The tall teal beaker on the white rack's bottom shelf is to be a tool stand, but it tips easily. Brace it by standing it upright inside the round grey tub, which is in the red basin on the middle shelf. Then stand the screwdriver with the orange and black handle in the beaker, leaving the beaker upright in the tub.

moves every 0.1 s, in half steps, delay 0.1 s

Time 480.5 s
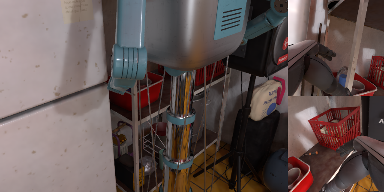C527 R585608584426560529543510589096t515488623i521606624m504606625e629534493 L483611525545544577565543437096t515512623i521394624m504394625e490563416

hold
R495510503
R487524506
R476548511
R466574516
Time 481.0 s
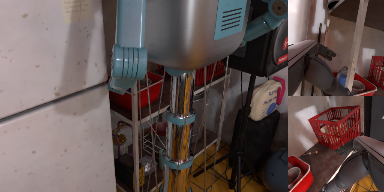C527 R582613585426560529543510589096t515488623i521606624m504606625e626539495 L483611525545544577565543437096t515512623i521394624m504394625e490563416

R456590520
R455596521
R455596521
R455594521e437564545
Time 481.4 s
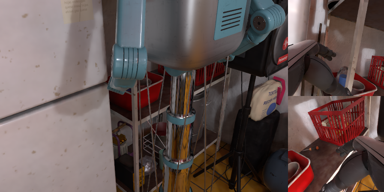C527 R573633589425560529543510590096t515488623i521606624m504606625e613556501 L483611525545544577565543437096t515512623i521394624m504394625e490563416

R462578518e452548544
R473554513e466532536
R487530506
R496512502
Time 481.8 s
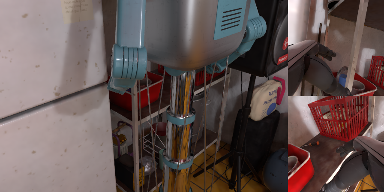C527 R567645592426560529543510590096t515488623i521606624m504606625e604563509 L483611525545544577565543437096t515512623i521394624m504394625e490563416

hold
R500500500
hold
R500502500 L500502500
R500510500e505510502 L500510500e495510498
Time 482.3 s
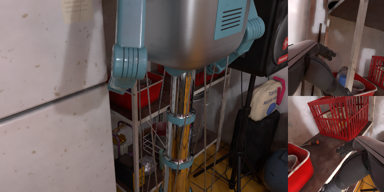C527 R567646592426560529543510589096t515488623i521606624m504606625e604564509 L483612525545544577565543437096t515512623i521394624m504394625e490563416

R500520500e508520503 L500520500e490520498
R500530500e510530502 L500530500e488530497
R500538500e506538504 L500538500e490538498
R500548500e504544505 L500548500e492542502
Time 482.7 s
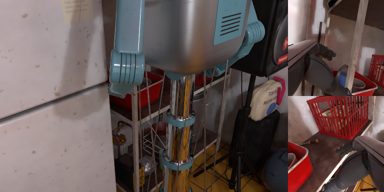C527 R567652592426560529544510589096t515488623i521606624m504606625e606570510 L483618525545544577565543437096t515512623i521394624m504394625e488569416

R500554500e500546509 L500554500e492546506
R500548500e501544506 L498548501e493544503
R500546500e502542504 L500546500e494542501
R500540500e504540500 L500540500e495540498
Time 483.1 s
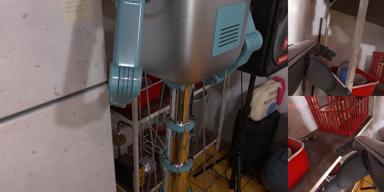C527 R567663592426560529543510589096t515488623i521606624m504606625e606579511 L483629525545544577565543437096t515512623i521394624m504394625e487579416

R500540500e503540501 L500540500e496540500
R502540499e503540501 L500538500e497540499
R500542500e503540503 L500542500e496540500
R500540500e503540501 L500542500e496540500
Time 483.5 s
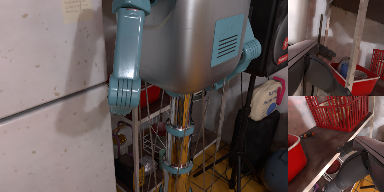C527 R567672592426560529544510589096t515488623i521606624m504606625e606588511 L483637525545544577565543437096t515512623i521394624m504394625e486587416

R500542500e501540502 L500542500e496540500
R500540500e503540501 L500540500e496540500
R500538500e503540501 L500540500e497540497
R500540500e503540501 L500540500e497540499
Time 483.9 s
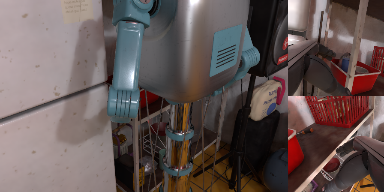C527 R567680592426560529543510589096t515488623i521606624m504606625e607596512 L483646525545544577565543437096t515512623i521394624m504394625e485596416

R500544500e502542504 L500542500e496540500
R500544500e502542504 L500544500e496542500
R500542500e503542501 L500542500e496542500
R500542500e503542501 L500542500e496542500
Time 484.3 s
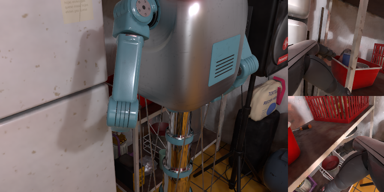C527 R567691592426560529543510589096t515488623i521606624m504606625e607605512 L483656525545544577565543437096t515512623i521394624m504394625e484605416

R500542500e503542501 L500542500e496542500
R500542500e503542501 L500544500e496542500
R500542500e503542503 L500542500e496542500
R500542500e503540503 L500540500e493540499
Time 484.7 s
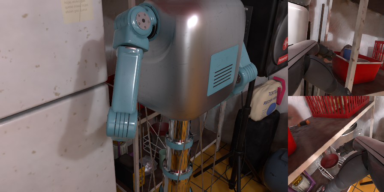C527 R567699592426560529544510589096t515488623i521606624m504606625e608614513 L483664525545544577565543437096t515512623i521394624m504394625e483614416

R500536500e504538500 L500536500e492538497
R500526500e506532495 L500528500e493534494
R500516500e505520497 L500516500e494520496
hold
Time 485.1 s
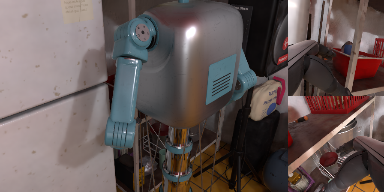C527 R567704592426560529544510589096t515488623i521606624m504606625e609621512 L483670525545544577565543437096t515512623i521394624m504394625e482621415

hold
hold
R500502500
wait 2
R502502504503496497500
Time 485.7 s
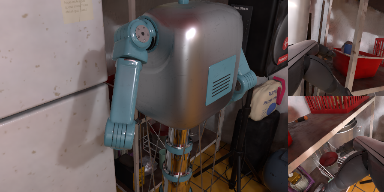C527 R567705592426560529544510589096t515488623i521606624m504606625e609621512 L483670525545544577565543437096t515512623i521394624m504394625e481620415

R502502508505490491500
R501500513508484485500
R501500517510480480500
R502502519513478476500
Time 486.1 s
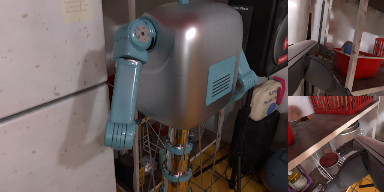C527 R567705594429565526536503593096t515488623i521606624m504606625e611621515 L483670525545544577565543437096t515512623i521394624m504394625e481620415

R503502521513476476500
R503500521513476476500
R503500521512476474500
R505498520510478473500
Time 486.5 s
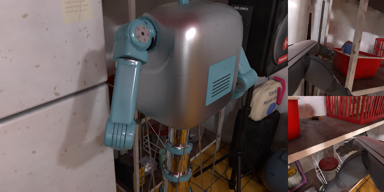C527 R568705598437575521519488598096t515488623i521606624m504606625e613621520 L483670525545544577565543437096t515512623i521394624m504394625e481620415

R507496519507480472500
R507494519506480471500
R508492518505480469500
R509492520505482469500
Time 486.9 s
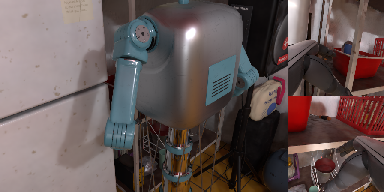C527 R570705602451586517500480598096t515488623i521606624m504606625e617620523 L483670525545544577565543437096t515512623i521394624m504394625e482620415

R507494519505482469500
R506494522505482469500
R505498524505482467500
R503502534504482470500
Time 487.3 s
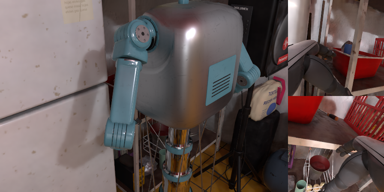C527 R572704606470594515482479596096t515488623i521606624m504606625e619620527 L483670525545544577565543437096t515512623i521394624m504394625e482620415

R499506540503484472500
R499508536503488479500
R498506525502494486500
R500504513
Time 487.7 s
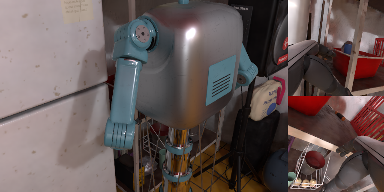C527 R573705614486598515468481593096t515488623i521606624m504606625e619621535 L483670525545544577565543437096t515512623i521394624m504394625e482620415

hold
hold
hold
L500502500
R499506498e503506501 L500508500e497506499
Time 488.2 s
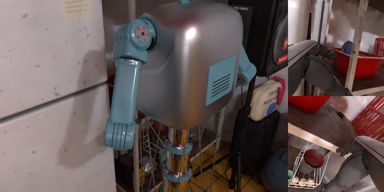C527 R573706615488598516468481593096t515488623i521606624m504606625e618621536 L483670525545544577565543437096t515512623i521394624m504394625e482620416

R499514498e501514502 L500514500e496514500
R500522500e500522500 L500520500e495520498
R500526500e497528499 L500526500e497526499
R500532500e497534497 L500534500e497532499
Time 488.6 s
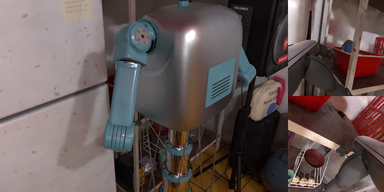C527 R573709615488598515468481593096t515488623i521606624m504606625e618625536 L483674525545544577565543437096t515512623i521394624m504394625e481625416

R500538500e497540497 L500538500e496538500
R500546500499498498500e496544500 L500544500e496542502
R500550500e492546502 L500550500e497544503
R501552502500500500500e489546501 L500554500e496544506
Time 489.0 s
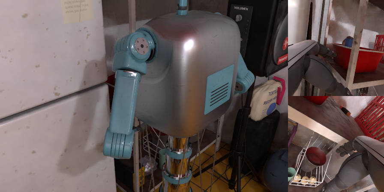C527 R573718614488598515467482593096t515488623i521606624m504606625e617635535 L483683525545544577565543437096t515512623i521394624m504394625e480633416

R500550500e492544502 L500550500e495542504
R500544500e496542500 L500544500e496540502
R500540500e497540499 L500540500e497540499
R500540500e499540498 L500540500e497540499
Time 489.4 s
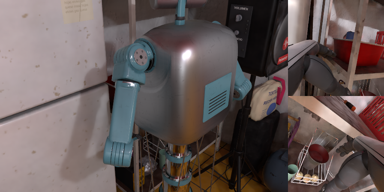C527 R573728615488598515467482593096t515488623i521606624m504606625e616644535 L483693525545544577565543437096t515512623i521394624m504394625e479642417

R501542497e497540499 L500542500e497540499
R500544500e496540500 L500544500e498540501
R500542500e498540501 L500542500e498538501
R500542500e498540501 L500542500e496540502
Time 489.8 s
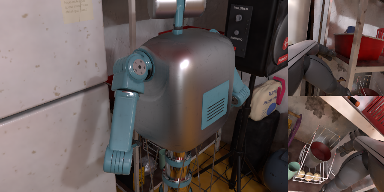C527 R573739614488598515467482593096t515488623i521606624m504606625e615652535 L483704525545544577565543437096t515512623i521394624m504394625e479651417

R502542499e497540499 L500542500e496538500
R500544500e496540500 L500544500499500498500e496540502
R500542500e496540502 L500542500e496540502
R500542500e498538501 L500540500e496538502
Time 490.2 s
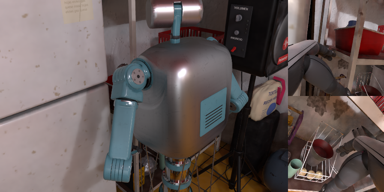C527 R573747614488598515467482593096t515488623i521606624m504606625e614661535 L484712525545544577565542437096t515512623i521394624m504394625e478660418

R502540499e497538499 L500540500e496538502
R500544500e494540501 L500544500e497540503
R500544500499500498500e496540502 L500544500e497540503
R500542500e496538502 L500542500e496538502
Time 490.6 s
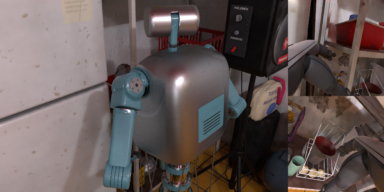C527 R573756614488598515467482593096t515488623i521606624m504606625e614669536 L484721525545544577565542437096t515512623i521394624m504394625e477668418

R500538500e497536499 L500540500e496538502
R500538500e497538499 L500540500e496538502
R500544500e496540502 L500542500e496540502
R500548500e495540503 L500546500e495540504
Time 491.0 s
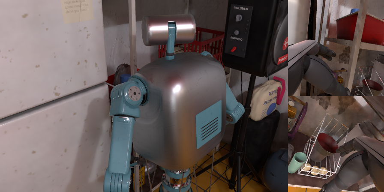C527 R573764614489598515467483593096t515488623i521606624m504606625e613677536 L484729525546544577565542437096t515512623i521394624m504394625e476676419

R500544500e494538501 L500544500e495538504
R500538500e496536500 L500540500e496536502
R500540500e496536502 L500540500e496536502
R500544500e495538503 L500542500e495538504
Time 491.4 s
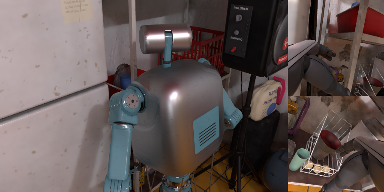C527 R573774614489598515467483593096t515488623i521606624m504606625e612686536 L484738525545544577565542437096t515512623i521394624m504394625e476684419

R500544500e495538503 L500544500e495538504
R500542500e495538503 L500542500e495538503
R500542500e495538503 L500544500e495538504
R500542500e495536503 L500542500e495536503
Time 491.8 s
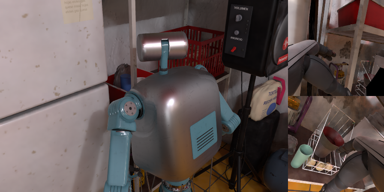C527 R573784614489598515467483593096t515488623i521606624m504606625e611694537 L484749525545544577565542437096t515512623i521394624m504394625e474693420

R500540500e495536503 L500540500e495536504
R500540500e495536503 L500540500e493536503
R498540501e493536503 L500542500e494538505
R498542501e493536503 L500542500e494538505
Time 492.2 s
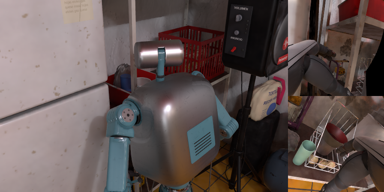C527 R573792614489598515467483593096t515488623i521606624m504606625e609701537 L484757525545544577565542437096t515512623i521394624m504394625e473701421

R500544500e493538503 L498542501e494538505
R500542500e495536503 L498540501e493538503
R498534501501500502500e496534500 L500534500e494534501
R500526500e497528499 L500528500e494528501
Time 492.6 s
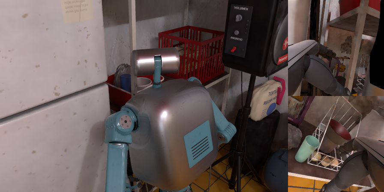C527 R573801614489598515467482593096t515488623i521606624m504606625e608709538 L483765525545544577565542437096t515512623i521394624m504394625e472708422

R500520500e498520501 L500522500501500502500e495522503
R500516500e496514502 L500514500e496514502
R500510500 L500508500
hold
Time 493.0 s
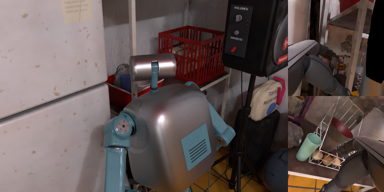C527 R573804615488598515467482593096t515488623i521606624m504606625e608712538 L483769525545544577565543437096t515512623i521394624m504394625e471712422

R500502500
hold
hold
R490502507503496497500
R474506514504492494500
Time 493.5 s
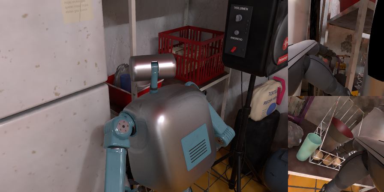C527 R572805615489598515467482593096t515488623i521606624m504606625e607713538 L483769525545544577565543437096t515512623i521394624m504394625e471712422

R455510525506488489500
R439512535509482482500
R428514544510478480500
R424516546510476480500
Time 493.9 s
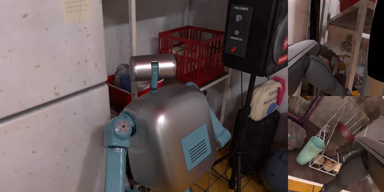C527 R560807622498598521453481586096t515488623i521606624m504606625e599720543 L483769525545544577565543437096t515512623i521394624m504394625e471712422

R422516551512476479500
R423516553513476481500
R426518554511478482500
R433516551509480482500
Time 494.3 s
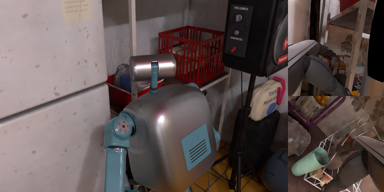C527 R546810632506596529438481576096t515488623i521606624m504606625e588727553 L483769525545544577565543437096t515512623i521394624m504394625e471712422

R447512538507484486500
R467508524505490491500
R485504511503494497500e492504517
R495502503502498499500e502500508
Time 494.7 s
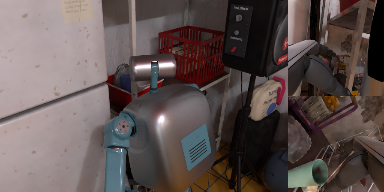C527 R536812640512593534429484569096t515488623i521606624m504606625e582730559 L483769525545544577565543437096t515512623i521394624m504394625e471712422

Re502500504
hold
R500500500
R500502500t500502501i500498501m500498500
R501514502t500505501i500497501
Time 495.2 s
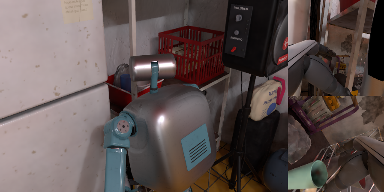C527 R536813640512593535429483568096t515488623i521606624m504606625e582730559 L483769525545544577565543437096t515512623i521394624m504394625e471712422

R504528505t500501500i500499500
R506546508499500498500t500499500
R506556513
R505556511
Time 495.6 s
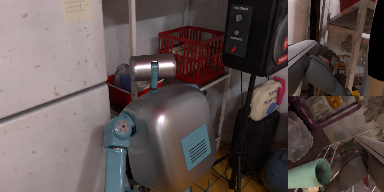C527 R537820641512593535429484568096t515490624i521604625m504605625e575732564 L483769525545544577565543437096t515512623i521394624m504394625e471712422

R504546509
R503532505
R502522504
R501512502
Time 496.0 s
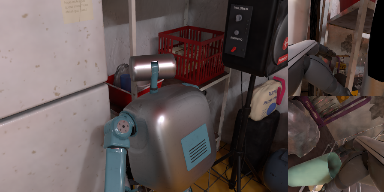C527 R538829643512593535429484568096t515489624i521604624m504605625e567732569 L483769525545544577565543437096t515512623i521394624m504394625e471712422

hold
hold
hold
Rt500507501i500492501m500495500
hold
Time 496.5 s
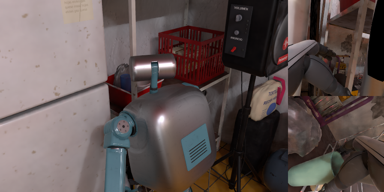C527 R538830643512593535429484568096t515490624i521604625m504604625e566732570 L483769525545544577565543437096t515512623i521394624m504394625e471712422

Rt500506500i500493500m500495500
Rt500504500i500495500m500495500
Rt500504500i500495500m500495500
Rt500505500i500494500m500495500
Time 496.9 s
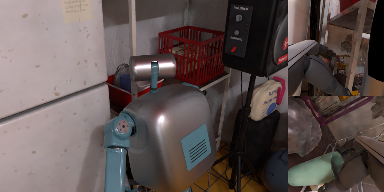C527 R538830643512593535429484568082t515498624i521594625m504597625e566732570 L483769525545544577565543437096t515512623i521394624m504394625e471712422

Rt500505500i500495500m500495500
Rt500505500i500495500m500495500
Rt500505500i500494500m500495500
Rt500505500i500495500m500495500
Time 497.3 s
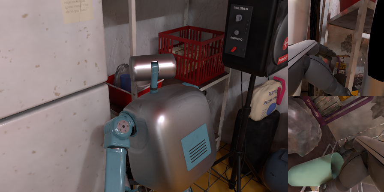C527 R538830643512593535429484568070t515504624i521587625m504591625e566732570 L483769525545544577565543437096t515512623i521394624m504394625e471712422

Rt500499500i500499500m500495500
Rt500499500m500495500
Rt500501500m499500500
Rt500508500i500495500m500499500
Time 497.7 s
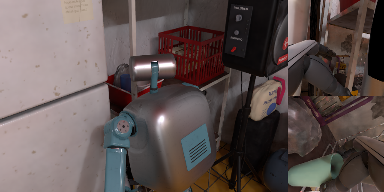C527 R538830643512593535429484568067t515503624i521586625m504586625e566732570 L483769525545544577565543437096t515512623i521394624m504394625e471712422

Rt500515500i500492500m500498500
Rt501518499i500489499m501495499
R502494499
R504484498t501517499i499488499m500493499
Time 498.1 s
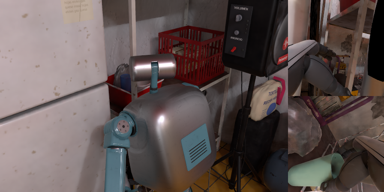C527 R538829643512593535429484568064t515507624i522585625m504586625e567732569 L483769525545544577565543437096t515512623i521394624m504394625e471712422

R507468492
R510448480
R515432462
R519424447
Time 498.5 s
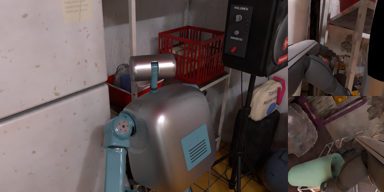C527 R540819639513593535429484568064t515506624i521584625m504586625e580730560 L483769525545544577565543437096t515512623i521394624m504394625e471712422

R523420436
R527418435
R527418435500498500500
R527418435
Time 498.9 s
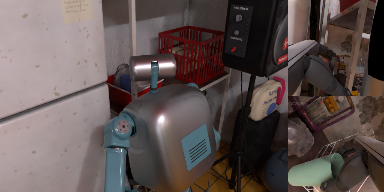C527 R546802625512593534428484568064t515506624i521584625m504586625e596722545 L483769525545544577565543437096t515512623i521394624m504394625e471712422

R526418433
R526418433
R527420435
R528422436
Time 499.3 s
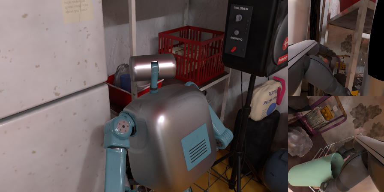C527 R551784611512593534428484568064t515506624i521584625m504586625e606710531 L483769525545544577565543437096t515512623i521394624m504394625e471712422

R524432447
R518452463
R510474480
R505488491500498500500
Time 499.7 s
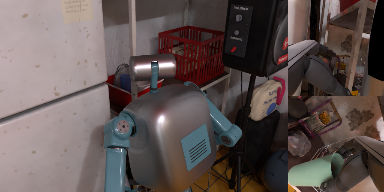C527 R555773602512593534428484568064t515506624i521584625m504586625e610700522 L483769525545544577565543437096t515512623i521394624m504394625e471712422

hold
hold
hold
L500498500
R498494501 L500494500
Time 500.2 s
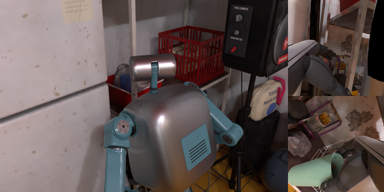C527 R555773602512593534428484567064t515506624i521584625m504586625e611699522 L483769525545544577565543437096t515512623i521394624m504394625e471712422

R498486501e498492496 L500488500e499490498
R500480500e499486494 L500480500e500482500
R502474499e502482495 L500472500e502476499
R500468500501500502500e505478496 L500468500e503472497
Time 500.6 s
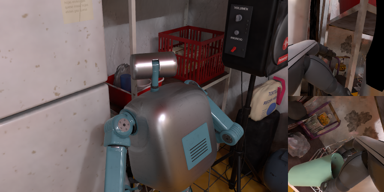C527 R555769602512593534428484567064t515506624i521584625m504586625e611696521 L483765525545544577565543437096t515512623i521394624m504394625e471708422

R498462501e505474497 L500462500e503468497
R500456500e507470497 L500456500501500502500e504462494
R500450500e508468498 L500450500e503460492
R500446500e510468498 L500448500e504458489
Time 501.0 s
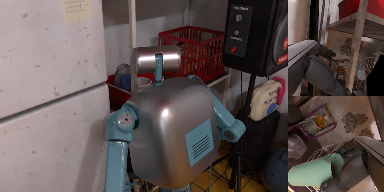C527 R555759602511593535428483567064t515506624i521584625m504586625e613690521 L483755525545544578565544438096t515512623i521394624m504394625e472700420

R500450500e508468498 L500450500e503460492
R500454500e506470499 L500454500e504460494
R500458500e505470497 L500458500e505462496
R500458500e504470498 L500458500e505464496
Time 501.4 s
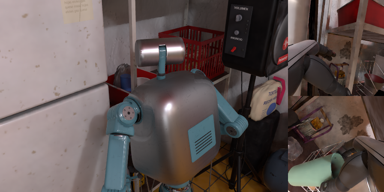C527 R555749602511593535428483567064t515506624i521584625m504586625e614683520 L483745525545544578565544438096t515512623i521394624m504394625e473692419

R500458500e505470497 L500458500e503462497
R500456500e506468499 L502456499e503462497
R500458500e504468498 L500458500e503462497
R500458500e504468498 L500458500e503462497
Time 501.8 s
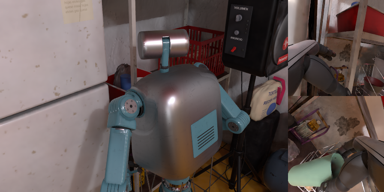C527 R555740602511593535428483567064t515506624i521584625m504586625e615677520 L483736525545544578565544438096t515512623i521394624m504394625e473683418

R500458500e504468498 L500460500e504462498
R500456500e504466498 L500458500e503460497
R500458500e504466498 L500458500e503460497
R500456500e504466500 L500456500e503460497
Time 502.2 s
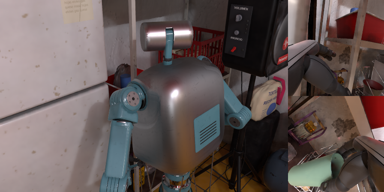C527 R555730602511593535428483567064t515506624i521584625m504586625e616670520 L483727525545544578565544438096t515512623i521394624m504394625e474675417

R500456500e504466498 L500456500e503460497
R500458500e502466499 L500458500e503460497
R500458500e502466499 L499458498e503460497
R500456500e502466499 L500456500e501460497
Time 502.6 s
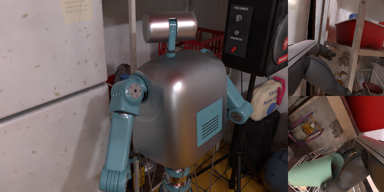C527 R555721602511593535428483567064t515506624i521584625m504586625e617663520 L483718525545544578565544438096t515512623i521394624m504394625e474667416

R500458500e502466499 L500458500e501460497
R500460500e502466499 L500460500e502462499
R500460500e502466499 L500462500e502462499
R500456500e502464499 L500458500e502462499
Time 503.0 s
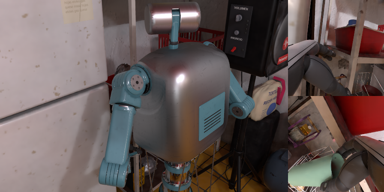C527 R555713602511593535428483567064t515506624i521584625m504586625e617655519 L483709525545544578565544438096t515512623i521394624m504394625e475658416

R500458500e502464499 L500458500e502460499
R500458500e502464499 L500456500e501460497
R500460500e500464500 L500458500e502462499
R500458500e500464500 L500458500e502460499
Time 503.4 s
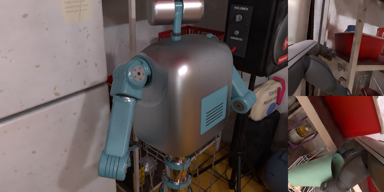C527 R555704602511593535428483567064t515506624i521584625m504586625e617648519 L483700525545544578565544438096t515512623i521394624m504394625e475650416

R500458500e502462499 L500458500e502460499
R502458499e502462499 L500458500e502460499
R500460500e500464500 L500460500e502460499
R500458500e500464500 L500458500499500498500e502460499
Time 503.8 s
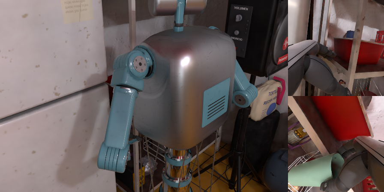C527 R555695602511593535428484567064t515506624i521584625m504586625e617640519 L483691525545544578565544438096t515512623i521394624m504394625e475641415

R500458500e499464498 L500460500e500460500
R500460500e499462498 L500462500e500460500
R500460500e500462500 L500460500e500460500
R500458500e500462500 L500458500e502460499
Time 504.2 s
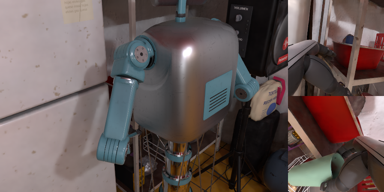C527 R555686602511593535428483567064t515506624i521584625m504586625e617632519 L483682525545544577565543438096t515512623i521394624m504394625e476633415

R500458500499500498500e500462500 L500458500e502460499
R500460500e497462499 L500460500e500460500
R500464500e497462499 L500464500e499460503
R500468500e497462497 L500470500e500462504
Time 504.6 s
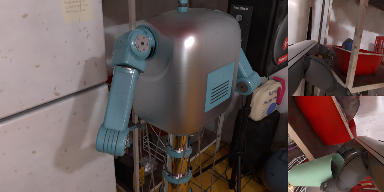C527 R555678602512593534428484567064t515506624i521584625m504586625e617623519 L483674525545544577565543437096t515512623i521394624m504394625e476624415

R500474500e497470497 L502476499e502470504
R500482500e499480498 L500482500e500480500
R500490500e499490498 L500488500e499490498
Re499496498
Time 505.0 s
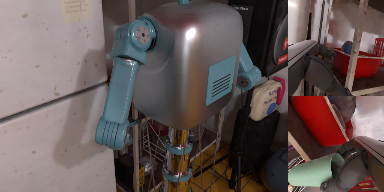C527 R555674602512593534428484567064t515506624i521584625m504586625e616619518 L483670525545544577565543437096t515512623i521394624m504394625e476619416

hold
hold
R496484506e509500515
R491468513499500498500e513502529
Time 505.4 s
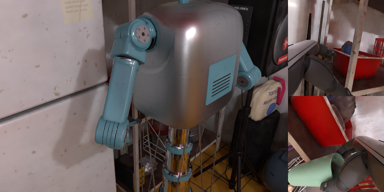C527 R555673602512593534428484567064t515506624i521584625m504586625e617619519 L483670525545544577565543437096t515512623i521394624m504394625e476619416

R484444527
R477426537497500497500
R474414543497500497500
R470410545497500497500
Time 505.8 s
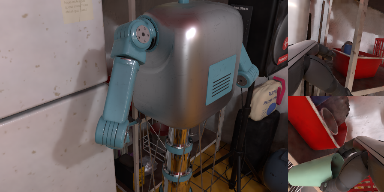C527 R550656610514594533427487567064t515506624i521584625m504586625e617621531 L483670525545544577565543437096t515512623i521394624m504394625e476619416

R467410544497498499500
R464412541500494500500
R456414538506490504500
R449416537508486507500
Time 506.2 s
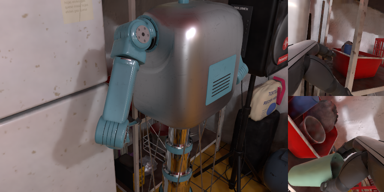C527 R542640618512593534425486564064t515506624i521584625m504586625e611624549 L483670525545544577565543437096t515512623i521394624m504394625e476619416

R443422535509482509500
R438432533510482508500t500517499m501494500
R431458532506482504500
R421484530503482501500
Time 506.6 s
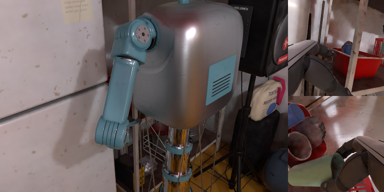C527 R529626625503592540418479553064t515506624i521584625m504586625e602624565 L483670525545544577565543437096t515512623i521394624m504394625e476619416

R411508530501484497500
R405524529499484494500
R405530529497484493500
R412530525497484495500
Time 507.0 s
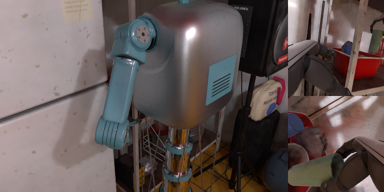C527 R509630632502592539411483543064t515506624i521584625m504586626e587622576 L483670525545544577565543437096t515512623i521394624m504394625e476619416

R431522519498488496500
R455514512499492498500
R478508506
R493504499500498500500
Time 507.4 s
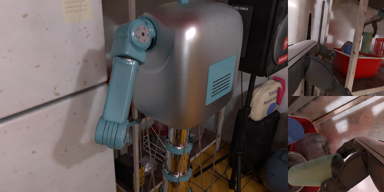C527 R499633634502592539408486538064t515506624i521584625m504586626e579621579 L483670525545544577565543437096t515512623i521394624m504394625e476619416

hold
hold
hold
R501508502e500508500 L500508500e498508501
R501522502e504520505 L500522500e498522501
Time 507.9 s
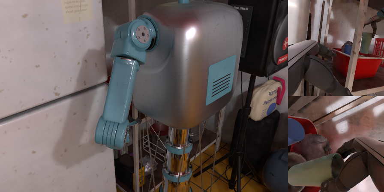C527 R499634634502592539408486537064t515506624i521584625m504586626e579621579 L483670525545544577565543437096t515512623i521394624m504394625e476620416

R500538500e506532508 L500538500e498536501
R500550500t502517499e508540507 L500550500e497544503
R500556500e509542505 L500556500e496546506
R500550500e505540506 L500548500e497544503
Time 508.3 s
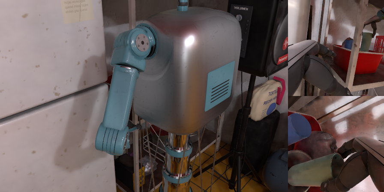C527 R499644634502592539408486537064t515506624i521584625m504586626e581629580 L483681525545544577565543437096t515512623i521394624m504394625e475628417

R500544500e503540507 L500542500e498542501
R500540500e502540508 L500542500e497540499
R500540500e502540508 L500542500e498540501
R500540500e503540507 L500542500e498540501
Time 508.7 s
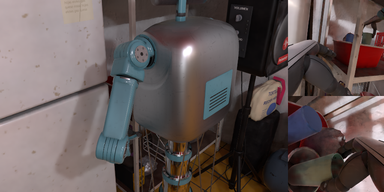C527 R499653634502592539408486537064t516506624i521584625m504586626e582638582 L483690525545544577565543437096t515512623i521394624m504394625e475637417

R500540500e503540507 L500540500e497540499
R500536500e502540510 L500536500e497538497
R500526500e500536513 L500528500e497534493
R500512500e501520511 Le497520495
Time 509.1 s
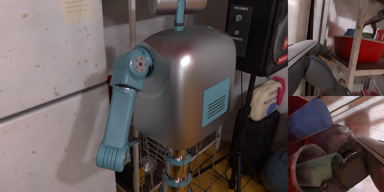C527 R498661634502592539408486537064t516506624i521584625m504586626e582647584 L483698525545544577565543437096t515512623i521394624m504394625e474646417

Re503504505
hold
hold
hold
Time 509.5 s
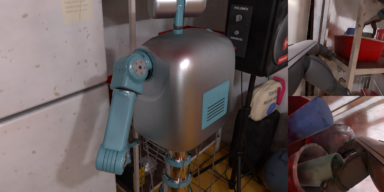C527 R499661634502592539408486537064t516506624i521584625m504586626e582647585 L483698525545544577565543437096t515512623i521394624m504394625e474646417

R492510502499498498500 L500502500
R486518502499496498500
R482526504499496498500
R482530504499496498500
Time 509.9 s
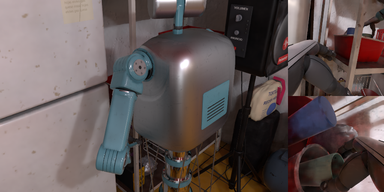C527 R496664635502592538407487535064t516506624i521584625m504586626e581647585 L483698525545544577565543437096t515512623i521394624m504394625e474646417

R490532502
R498528501500498500500
R500522500
R500514500
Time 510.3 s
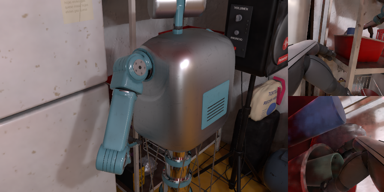C527 R495670635502592538407488534064t516506624i521584625m504586626e580648583 L483698525545544577565543437096t515512623i521394624m504394625e474646417

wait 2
R500506500
hold
Rt501513500i499491500m501495499
Rt500504500i500497500m500498500
Rt500499500i500501500m500501500
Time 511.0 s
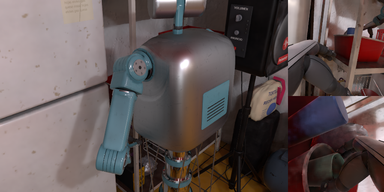C527 R495671635502592538407488534064t514506624i521585625m504586625e580648583 L483698525545544577565543437096t515512623i521394624m504394625e474646417

Rt501499500i500501500m500501500
Rt501498500i500502500m500502500
Rt500498500i500502500m500502500
Rt500495500i500507500m500505500
Rt500490500i500512500m500510500
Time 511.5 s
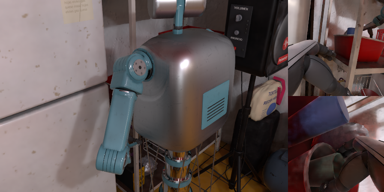C527 R495671635502592538407488534070t515503624i521588625m504589626e580648583 L483698525545544577565543437096t515512623i521394624m504394625e474646417

Rm500510500
hold
Rt500499500
hold
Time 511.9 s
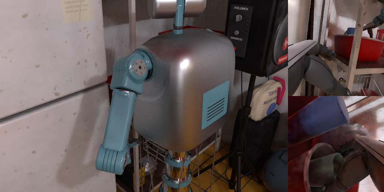C527 R495671635502592538407488534090t515494624i521599625m504600626e580648583 L483698525545544577565543437096t515512623i521394624m504394625e474646417

R500498500
R500486500
R500470500
R503450503
R509436505497504503500
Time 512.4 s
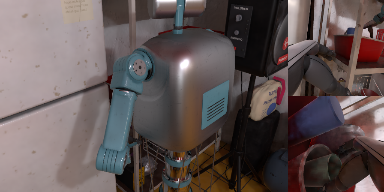C527 R495665635502592538407488534090t515494624i521599625m504600626e580647585 L483698525545544577565543437096t515512623i521394624m504394625e474646417

R521440512494508511500
R534456522492512517500
R547472531489518523500
R556480536488520526500
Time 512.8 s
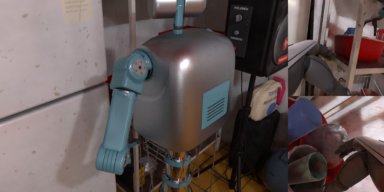C527 R501655639494594533412479543090t515494624i521599625m504600626e584646586 L483698525545544577565543437096t515512623i521394624m504394625e474646417

R559484537487522528500
R559486537487522528500
R559486537487522528500
R559486537488522527500
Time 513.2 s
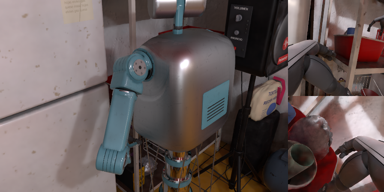C527 R513652647479594525426467559090t515494624i521599625m504600626e593646582 L483698525545544577565543437096t515512623i521394624m504394625e474646417

R558486535488522527500
R558486535487520528500
R556486536487520528500e510508480
R553488533488520526500
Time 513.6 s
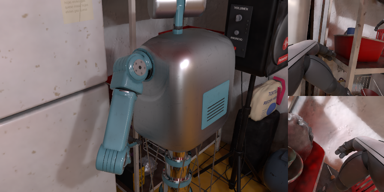C527 R525648655462590521444460572090t515494624i521599625m504600626e598647578 L483698525545544577565543437096t515512623i521394624m504394625e474646417

R540492524491516519500
R527494516494510511500
R515498508498506505500
hold
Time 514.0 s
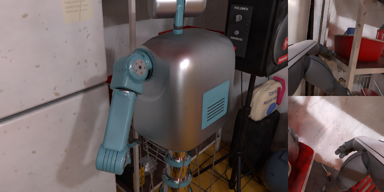C527 R531647658455587520454458579090t515494624i521599625m504600626e599648576 L483698525545544577565543437096t515512623i521394624m504394625e474646417

R499500498500500500500
R497500499
hold
Rt500499500i499501500m500493499
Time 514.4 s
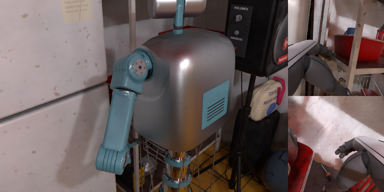C527 R531647658455587520454458579090t515494624i521599625m504600626e599648576 L483698525545544577565543437096t515512623i521394624m504394625e474646417

Rt500497500i497504500m500471492
Rt500495499i495505499m501451472
Rt500495499i495504499m502456458
Ri497502499m503476461
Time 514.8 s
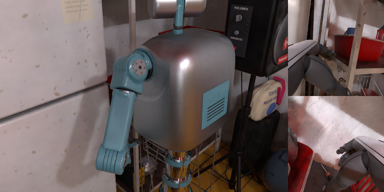C527 R531647658455587520454458579072t515489624i516603625m505551598e599648576 L483698525545544577565543437096t515512623i521394624m504394625e474646417

Rm501493481
Rm500498493
Rt501500500m500500496
Rm500500496
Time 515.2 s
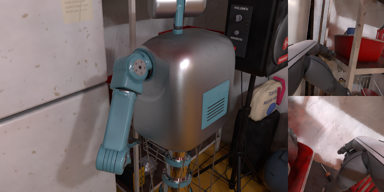C527 R531647658455587520454458579072t515488623i515606624m506544577e599648576 L483698525545544577565543437096t515512623i521394624m504394625e474646417

R500508500e508504503 L500508500e500508500
R500520500e513512505 L500520500e498518501
R500534500e514526507 L500532500e498532501
R499544503e513534505 L500544500e496540502
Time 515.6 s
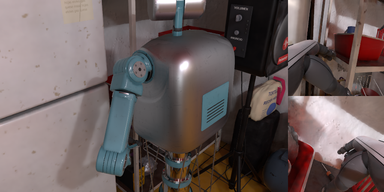C527 R531653658455587520454459579071t515488623i515606624m506544574e601651577 L483703525545544577565543437096t515512623i521394624m504394625e474650417

R501556502e514538502 L500554500e496546506
R500556500e513538500 L500556500e497546508
R500548500e510538502 L500548500499500498500e498542505
R500542500e506536504 L500542500e498540501
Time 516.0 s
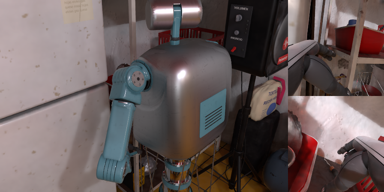C527 R531663659455587520454458579071t515488623i515606624m506544574e603659577 L483713525545544577565543437096t515512623i521394624m504394625e473659418

R500542500499500498500e506538504 L500542500e498538501
R500542500e506538504 L500542500e496540502
R500540500e506538504 L500540500e496538502
R500538500e508536503 L500538500e496538500
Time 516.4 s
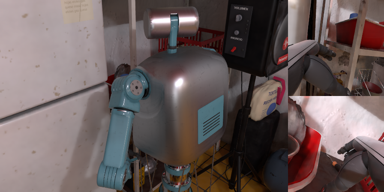C527 R531672658456588520454459579071t515488623i515606624m506544574e605667578 L483722525545544577566542437096t515512623i521394624m504394625e472668419

R500538500e508536503 L500540500e496538502
R500542500e508536503 L500542500e496538502
R500542500e510536502 L500540500e496538502
R500536500e511534504 L500536500e496536500
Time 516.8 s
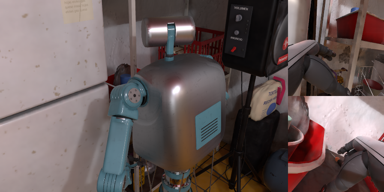C527 R531680658456588520454459579071t515488623i515606624m506544574e606675578 L483731525545544577565542437096t515512623i521394624m504394625e472676419

R500524500501500502500e510530508 L500528500501500502500e496532495
R500512500e510516507 L500514500e498520496
Re507502501
L500500500
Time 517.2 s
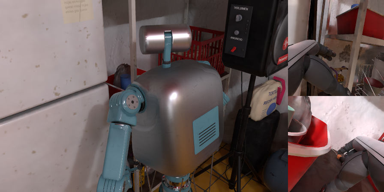C527 R531683658455587520455458579071t515488623i515606624m506544574e608679580 L483734525545544577565543437096t515512623i521394624m504394625e471680418

R502502499
hold
Rt500502501
R502498508498502501500t500511502i500494502
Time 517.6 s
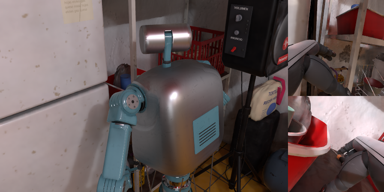C527 R531683658455587520454458579071t515488623i515606624m506544574e609679579 L483734525545544577565543437096t515512623i521394624m504394625e471680419

R504496522496506502500t500516501i500489501
R510492546492514506500t500512500i500488501
R518486571488522508500t500507500i500489500
R521482587485526509500i500489500
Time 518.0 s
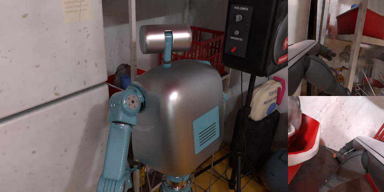C527 R533682668454587519464462585048t515504626i515592625m506544574e605677585 L483734525545544577565543438096t515512623i521394624m504394625e471680419

R520482595485528509500t500502498i500495500
R511490594485530509500i500496500
R498500596485530509500t500504500i500498500
R484512593483530510500t500505500
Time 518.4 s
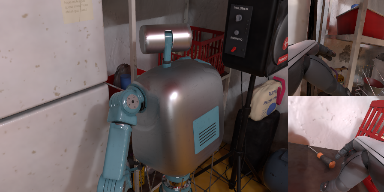C527 R535679688451585518485471595043t515506624i515584626m506544574e596673598 L483734525545544577565543438096t515512623i521394624m504394625e471680419

R472522592485530509500i500496500m500500499
R467528590485530509500t500501500i500499500m500500499
R467528586487530510500t500503500i500496500
R471524571490524507500t500501500i500501500m500500501
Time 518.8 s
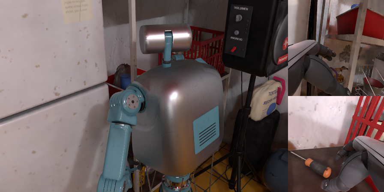C527 R529684707449584518507483598038t515510624i515582626m506544574e578667609 L483734525545544577565543438096t515512623i521394624m504394625e471680419

R478518548493516503500
R488510526496510502500t500499500
hold
hold
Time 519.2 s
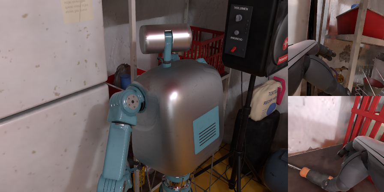C527 R526687714448584519515487598038t515510624i515583626m506544575e570662613 L483734525545544577565543438096t515512623i521394624m504394625e471680419

R498500501
hold
Rt500501500
R497508499t500505500i500495500
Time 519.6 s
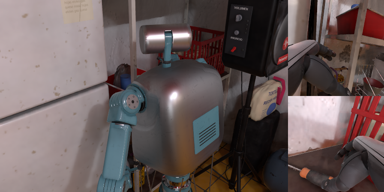C527 R526687714449584519515487598038t515510624i515583626m506544575e570662613 L483734525545544577565543437096t515512623i521394624m504394625e471680419

R496520500500502500500
R491536500500504500500t500504500
R487550500501506502500i500498500m500500499
R485554500t500507499i500492499m500500498
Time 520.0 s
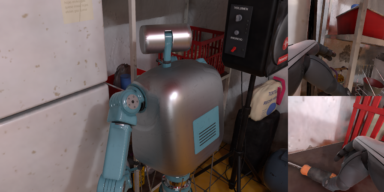C527 R524693714449583521518487597031t515515624i515578626m506544574e568664611 L483734525545544577565543437096t515512623i521394624m504394625e471680419

R486548502500502500500t500501500i500498500m500500499
R489534505i500502500m500500501
R493524503m500500501
R496512502
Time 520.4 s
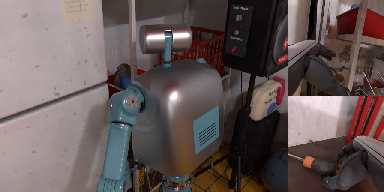C527 R522701715449583521519487597029t515517624i515577625m506544574e565664612 L483734525545544577565543437096t515512623i521394624m504394625e471680419

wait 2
Rt500504500i500497500
Rt500506500i500495500
hold
Rt500505500i500495500
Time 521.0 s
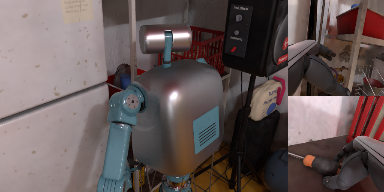C527 R522702715449583521519487597023t515520624i515574625m506544574e564664612 L483734525545544577565543437096t515512623i521394624m504394625e471680419

Rt500504500i500495500
Rt500504500i500495500
Rt500504500i500495500
Rt500500499i500499500
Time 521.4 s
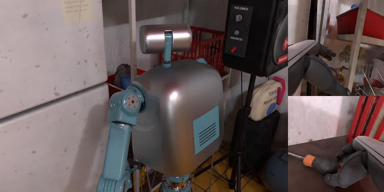C527 R522702715449583521519487597017t515525625i516569626m506544574e564664611 L483734525545544577565543437096t515512623i521394624m504394625e471680419

Rt500504499i500496499m500500499
Rt500507498i500493498m500500497
R500498500
R500488500m500500497
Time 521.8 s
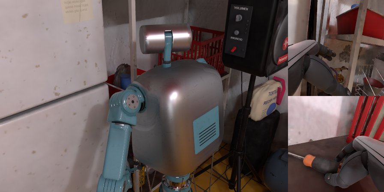C527 R522702715449583521519487597015t515525624i515568625m506544571e564664612 L483734525545544577565543437096t515512623i521394624m504394625e471680419

R502474499m500500497
R502454499i501494499m500500497
R504438498m500500497
R504428500
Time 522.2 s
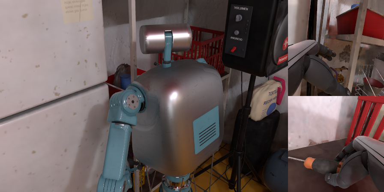C527 R522693714449583521519487597015t515525624i515568625m506544568e566664612 L483734525545544577565543437096t515512623i521394624m504394625e471680419

R508424498t501506499m500500497
R513420499
R516418497
R521418497
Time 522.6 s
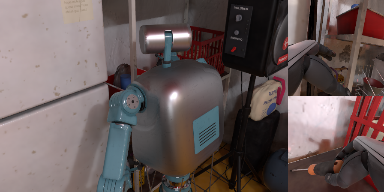C527 R525674714449583521519487597015t515525624i515568625m506544565e569660614 L483734525545544577565543437096t515512623i521394624m504394625e471680419

R522418496
R524420495498500501500
R524426495
R518446496
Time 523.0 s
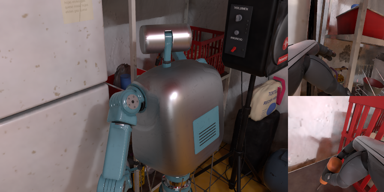C527 R530660713449583521519487597015t515526624i515568625m506544565e571655617 L483734525545544577565543437096t515512623i521394624m504394625e471680419

R512466497
R504484500
R503494501
hold
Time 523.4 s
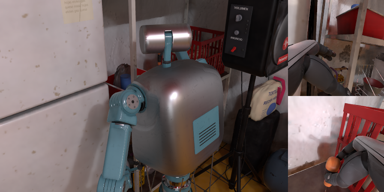C527 R531655713449583521519487597015t515526624i515568625m506544565e572653618 L483734525545544577565543437096t515512623i521394624m504394625e471680419

hold
R500498500
R500492500 L500494500
R499480498e498482496 L500482500e501486497
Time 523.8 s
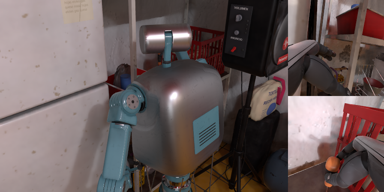C527 R531655713449583521519487597015t515525624i515568625m506544565e572653618 L483734525545544577565543437096t515512623i521394624m504394625e471680419

R501468497e497466495 L498470501e502472499
R502456499503500501500e497454493 L500460500e504464498
R502452499e495450494 L500454500e505460496
R500448500e496444495 L500448500e503456492
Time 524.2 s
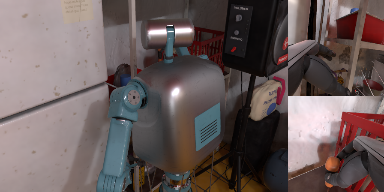C527 R532646713448583522519487597015t515525624i515568625m506544565e571644617 L483726525545544578565543438096t515512623i521394624m504394625e472673418

R499448498e496444495 L500450500e502456495
R499452498e496444495 L502452499e503458497
R500456500e497446495 L500456500e503458497
R501456502e497446495 L500456500e503460497
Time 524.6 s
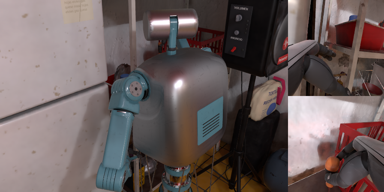C527 R531635713448583521519487597015t515525624i515568625m506544565e570632616 L483715525545544577565543437096t515512623i521394624m504394625e472664417

R500460500e497450495 L500460500e504462498
R499458498e497450495 L500460500e504462498
R500458500e497448495 L500458500e502460499
R500456500e497446495 L500456500e501458497
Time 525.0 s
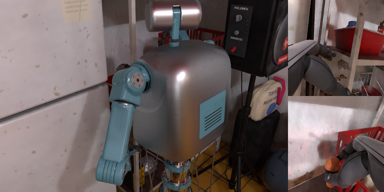C527 R531625713448583521519487597015t515525624i515568625m506544565e570621615 L483705525545544577565543438096t515512623i521394624m504394625e473655416

R500458500e497446495 L499456498e502458499
R500456500e498446496 L500454500e503458497
R500458500e498448496 L500458500e502460499
R498458501e497448497 L500458500e502460499
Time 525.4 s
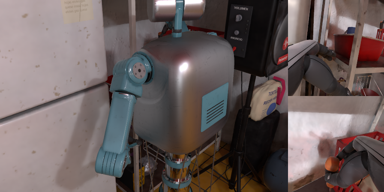C527 R531617713448583521519487597015t515525624i515568625m506544565e569609614 L483697525545544577565543437096t515512623i521394624m504394625e473646416

R498458501e497448497 L500460500e502460499
R500460500e497450497 L500460500e502460499
R500462500e497450497 L500460500e502460499
R500464500e498452496 L500464500e501460502
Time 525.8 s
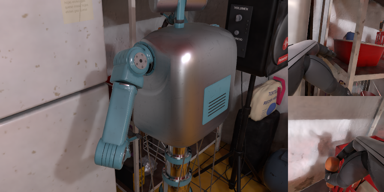C527 R531608713448583521519487597015t515525624i515568625m506544565e569599613 L483688525545544577565543437096t515512623i521394624m504394625e474638416

R500472500e498458496 L502472499e501464506
R500484500e498474496 L502482499e502478504
L500494500
hold
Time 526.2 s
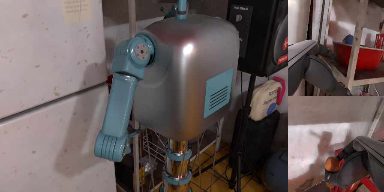C527 R531605713448583521519487597015t515525624i515568625m506544565e568593612 L484684525545544577565543437096t515512623i521394624m504394625e474633417

hold
hold
hold
R496500491
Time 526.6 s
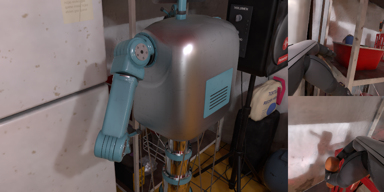C527 R531605713448583522519487597015t515525624i515568625m506544565e568593612 L483684525545544577565543437096t515512623i521394624m504394625e474633416

R490504478
R482508456497500499500t499506499i501493498m500501499
R473510437
R466512423
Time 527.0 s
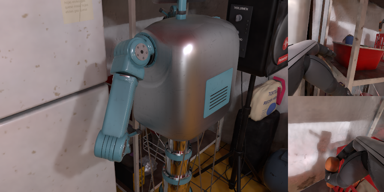C527 R527607702449583521519487597016t514525624i515567625m506545564e569602609 L483684525545544577565543437096t515512623i521394624m504394625e474633416

R462516414
R462516408
R461516406
R459516407497494499500
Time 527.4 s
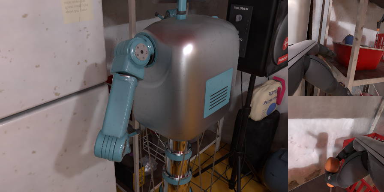C527 R520610685449583521519487597016t514525624i515567625m506545564e569617600 L483684525545544577565543437096t515512623i521394624m504394625e474633416

R458514409497486499500t502507499i501494499
R458512409498478501500
R458512409498472501500
R458512409499468498500
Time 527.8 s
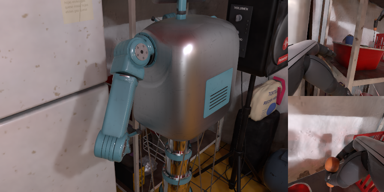C527 R511613666446583514506488599016t515525624i516568625m506545564e569625592 L483684525545544577565543437096t515512623i521394624m504394625e474633416

R458510409499464498500
R458510409498464501500
R459510411498464501500
R460510419500466500500
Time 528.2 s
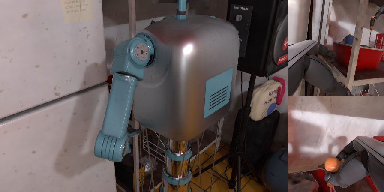C527 R502615646445584500481488597016t515525624i516568625m506545564e570630587 L483684525545544577565543437096t515512623i521394624m504394625e474633416

R466508432500472500500
R476506449498480501500
R486504469498488501500
R493502485500494500500
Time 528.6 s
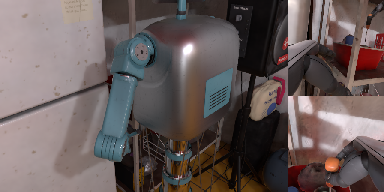C527 R497616634446583491466488593016t515525624i516568625m506545564e570633584 L483684525545544577565543437096t515512623i521394624m504394625e474633416

hold
hold
hold
R496508495
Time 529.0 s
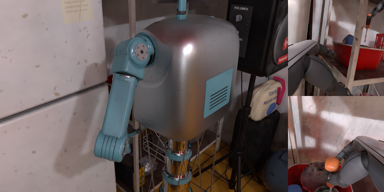C527 R497617634446584491465488593016t515525624i516568625m506545564e570633583 L483684525545544577565543437096t515512623i521394624m504394625e474633416

R490520489
R490544487
R491566491
R497582497
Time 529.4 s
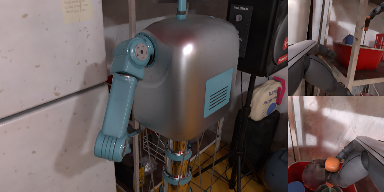C527 R495625631446584491466488593016t515525624i516568625m506545564e572636578 L483684525545544577565543437096t515512623i521394624m504394625e474633416

R501586502
R503588505
R503586507500500500500
R503582507
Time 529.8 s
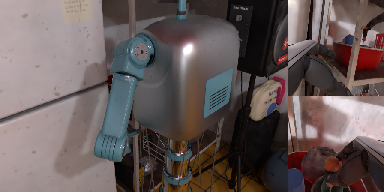C527 R495644632446584491465488593016t515525624i516568625m506545564e577640570 L483684525545544577565543437096t515512623i521394624m504394625e474633416

R503574507
R503558505
R501542502
R500528500
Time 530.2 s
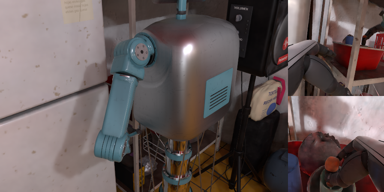C527 R495657634446584491465488593016t515525624i516568625m506545564e579642566 L483684525545544577565543437096t515512623i521394624m504394625e474633416

R500516500
R500508500
hold
hold
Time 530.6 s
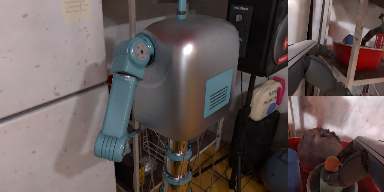C527 R495659634446584491465488593016t516525624i516568625m506545564e580642566 L483684525545544577565543437096t515512623i521394624m504394625e474633416

R500500500t500503499i500497499
R500498500t499500500i499500500
Rt500499500i500501500
Rt500498500i500502500
R500498500i501502500
R500496500t500497500i500503500
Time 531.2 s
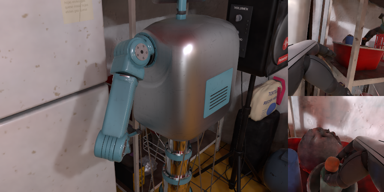C527 R495659634446584491465488593019t515523624i515570625m506545564e579642566 L483684525545544577565543437096t515512623i521394624m504394625e474633416

R503492501t500492500i500508500m500499504
R505486502t500487500i500513500m500500506
R510472502t500484500i500517500m500500506
R514454502t500482500i500518500m500500505
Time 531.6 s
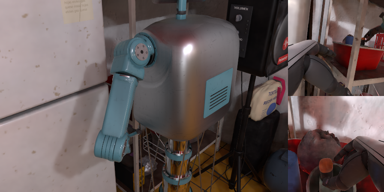C527 R496655634446584491465488593038t515510625i515584625m506544570e580642566 L483684525545544577565543437096t515512623i521394624m504394625e474633416

R520436504t500487500m500499504
R525428506
R531428505m500500502
R536432506
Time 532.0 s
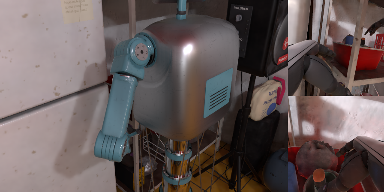C527 R502641635446584491466488593057t515498625i515596625m506543574e582640572 L483684525545544577565543437096t515512623i521394624m504394625e474633416

R531450505
R524470504
R512488501
hold
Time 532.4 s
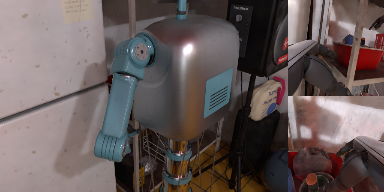C527 R507634636446584491466488593057t515497625i515596625m506544574e585638575 L483684525545544577565543437096t515512623i521394624m504394625e474633416

R500500500
hold
hold
hold
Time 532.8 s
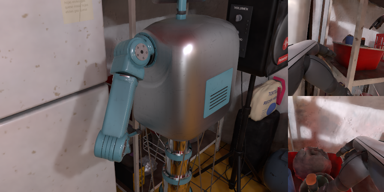C527 R507634636446584491465488593057t515497625i515596625m506544574e585638575 L483684525545544577565543437096t515512623i521394624m504394625e474633416

hold
hold
hold
hold
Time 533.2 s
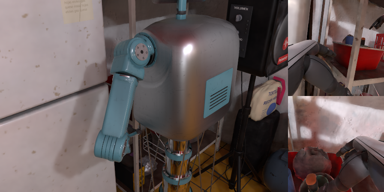C527 R507634636446584491465488593057t515497625i515596625m506544574e585638575 L483684525545544577565543437096t515512623i521394624m504394625e474633416

done
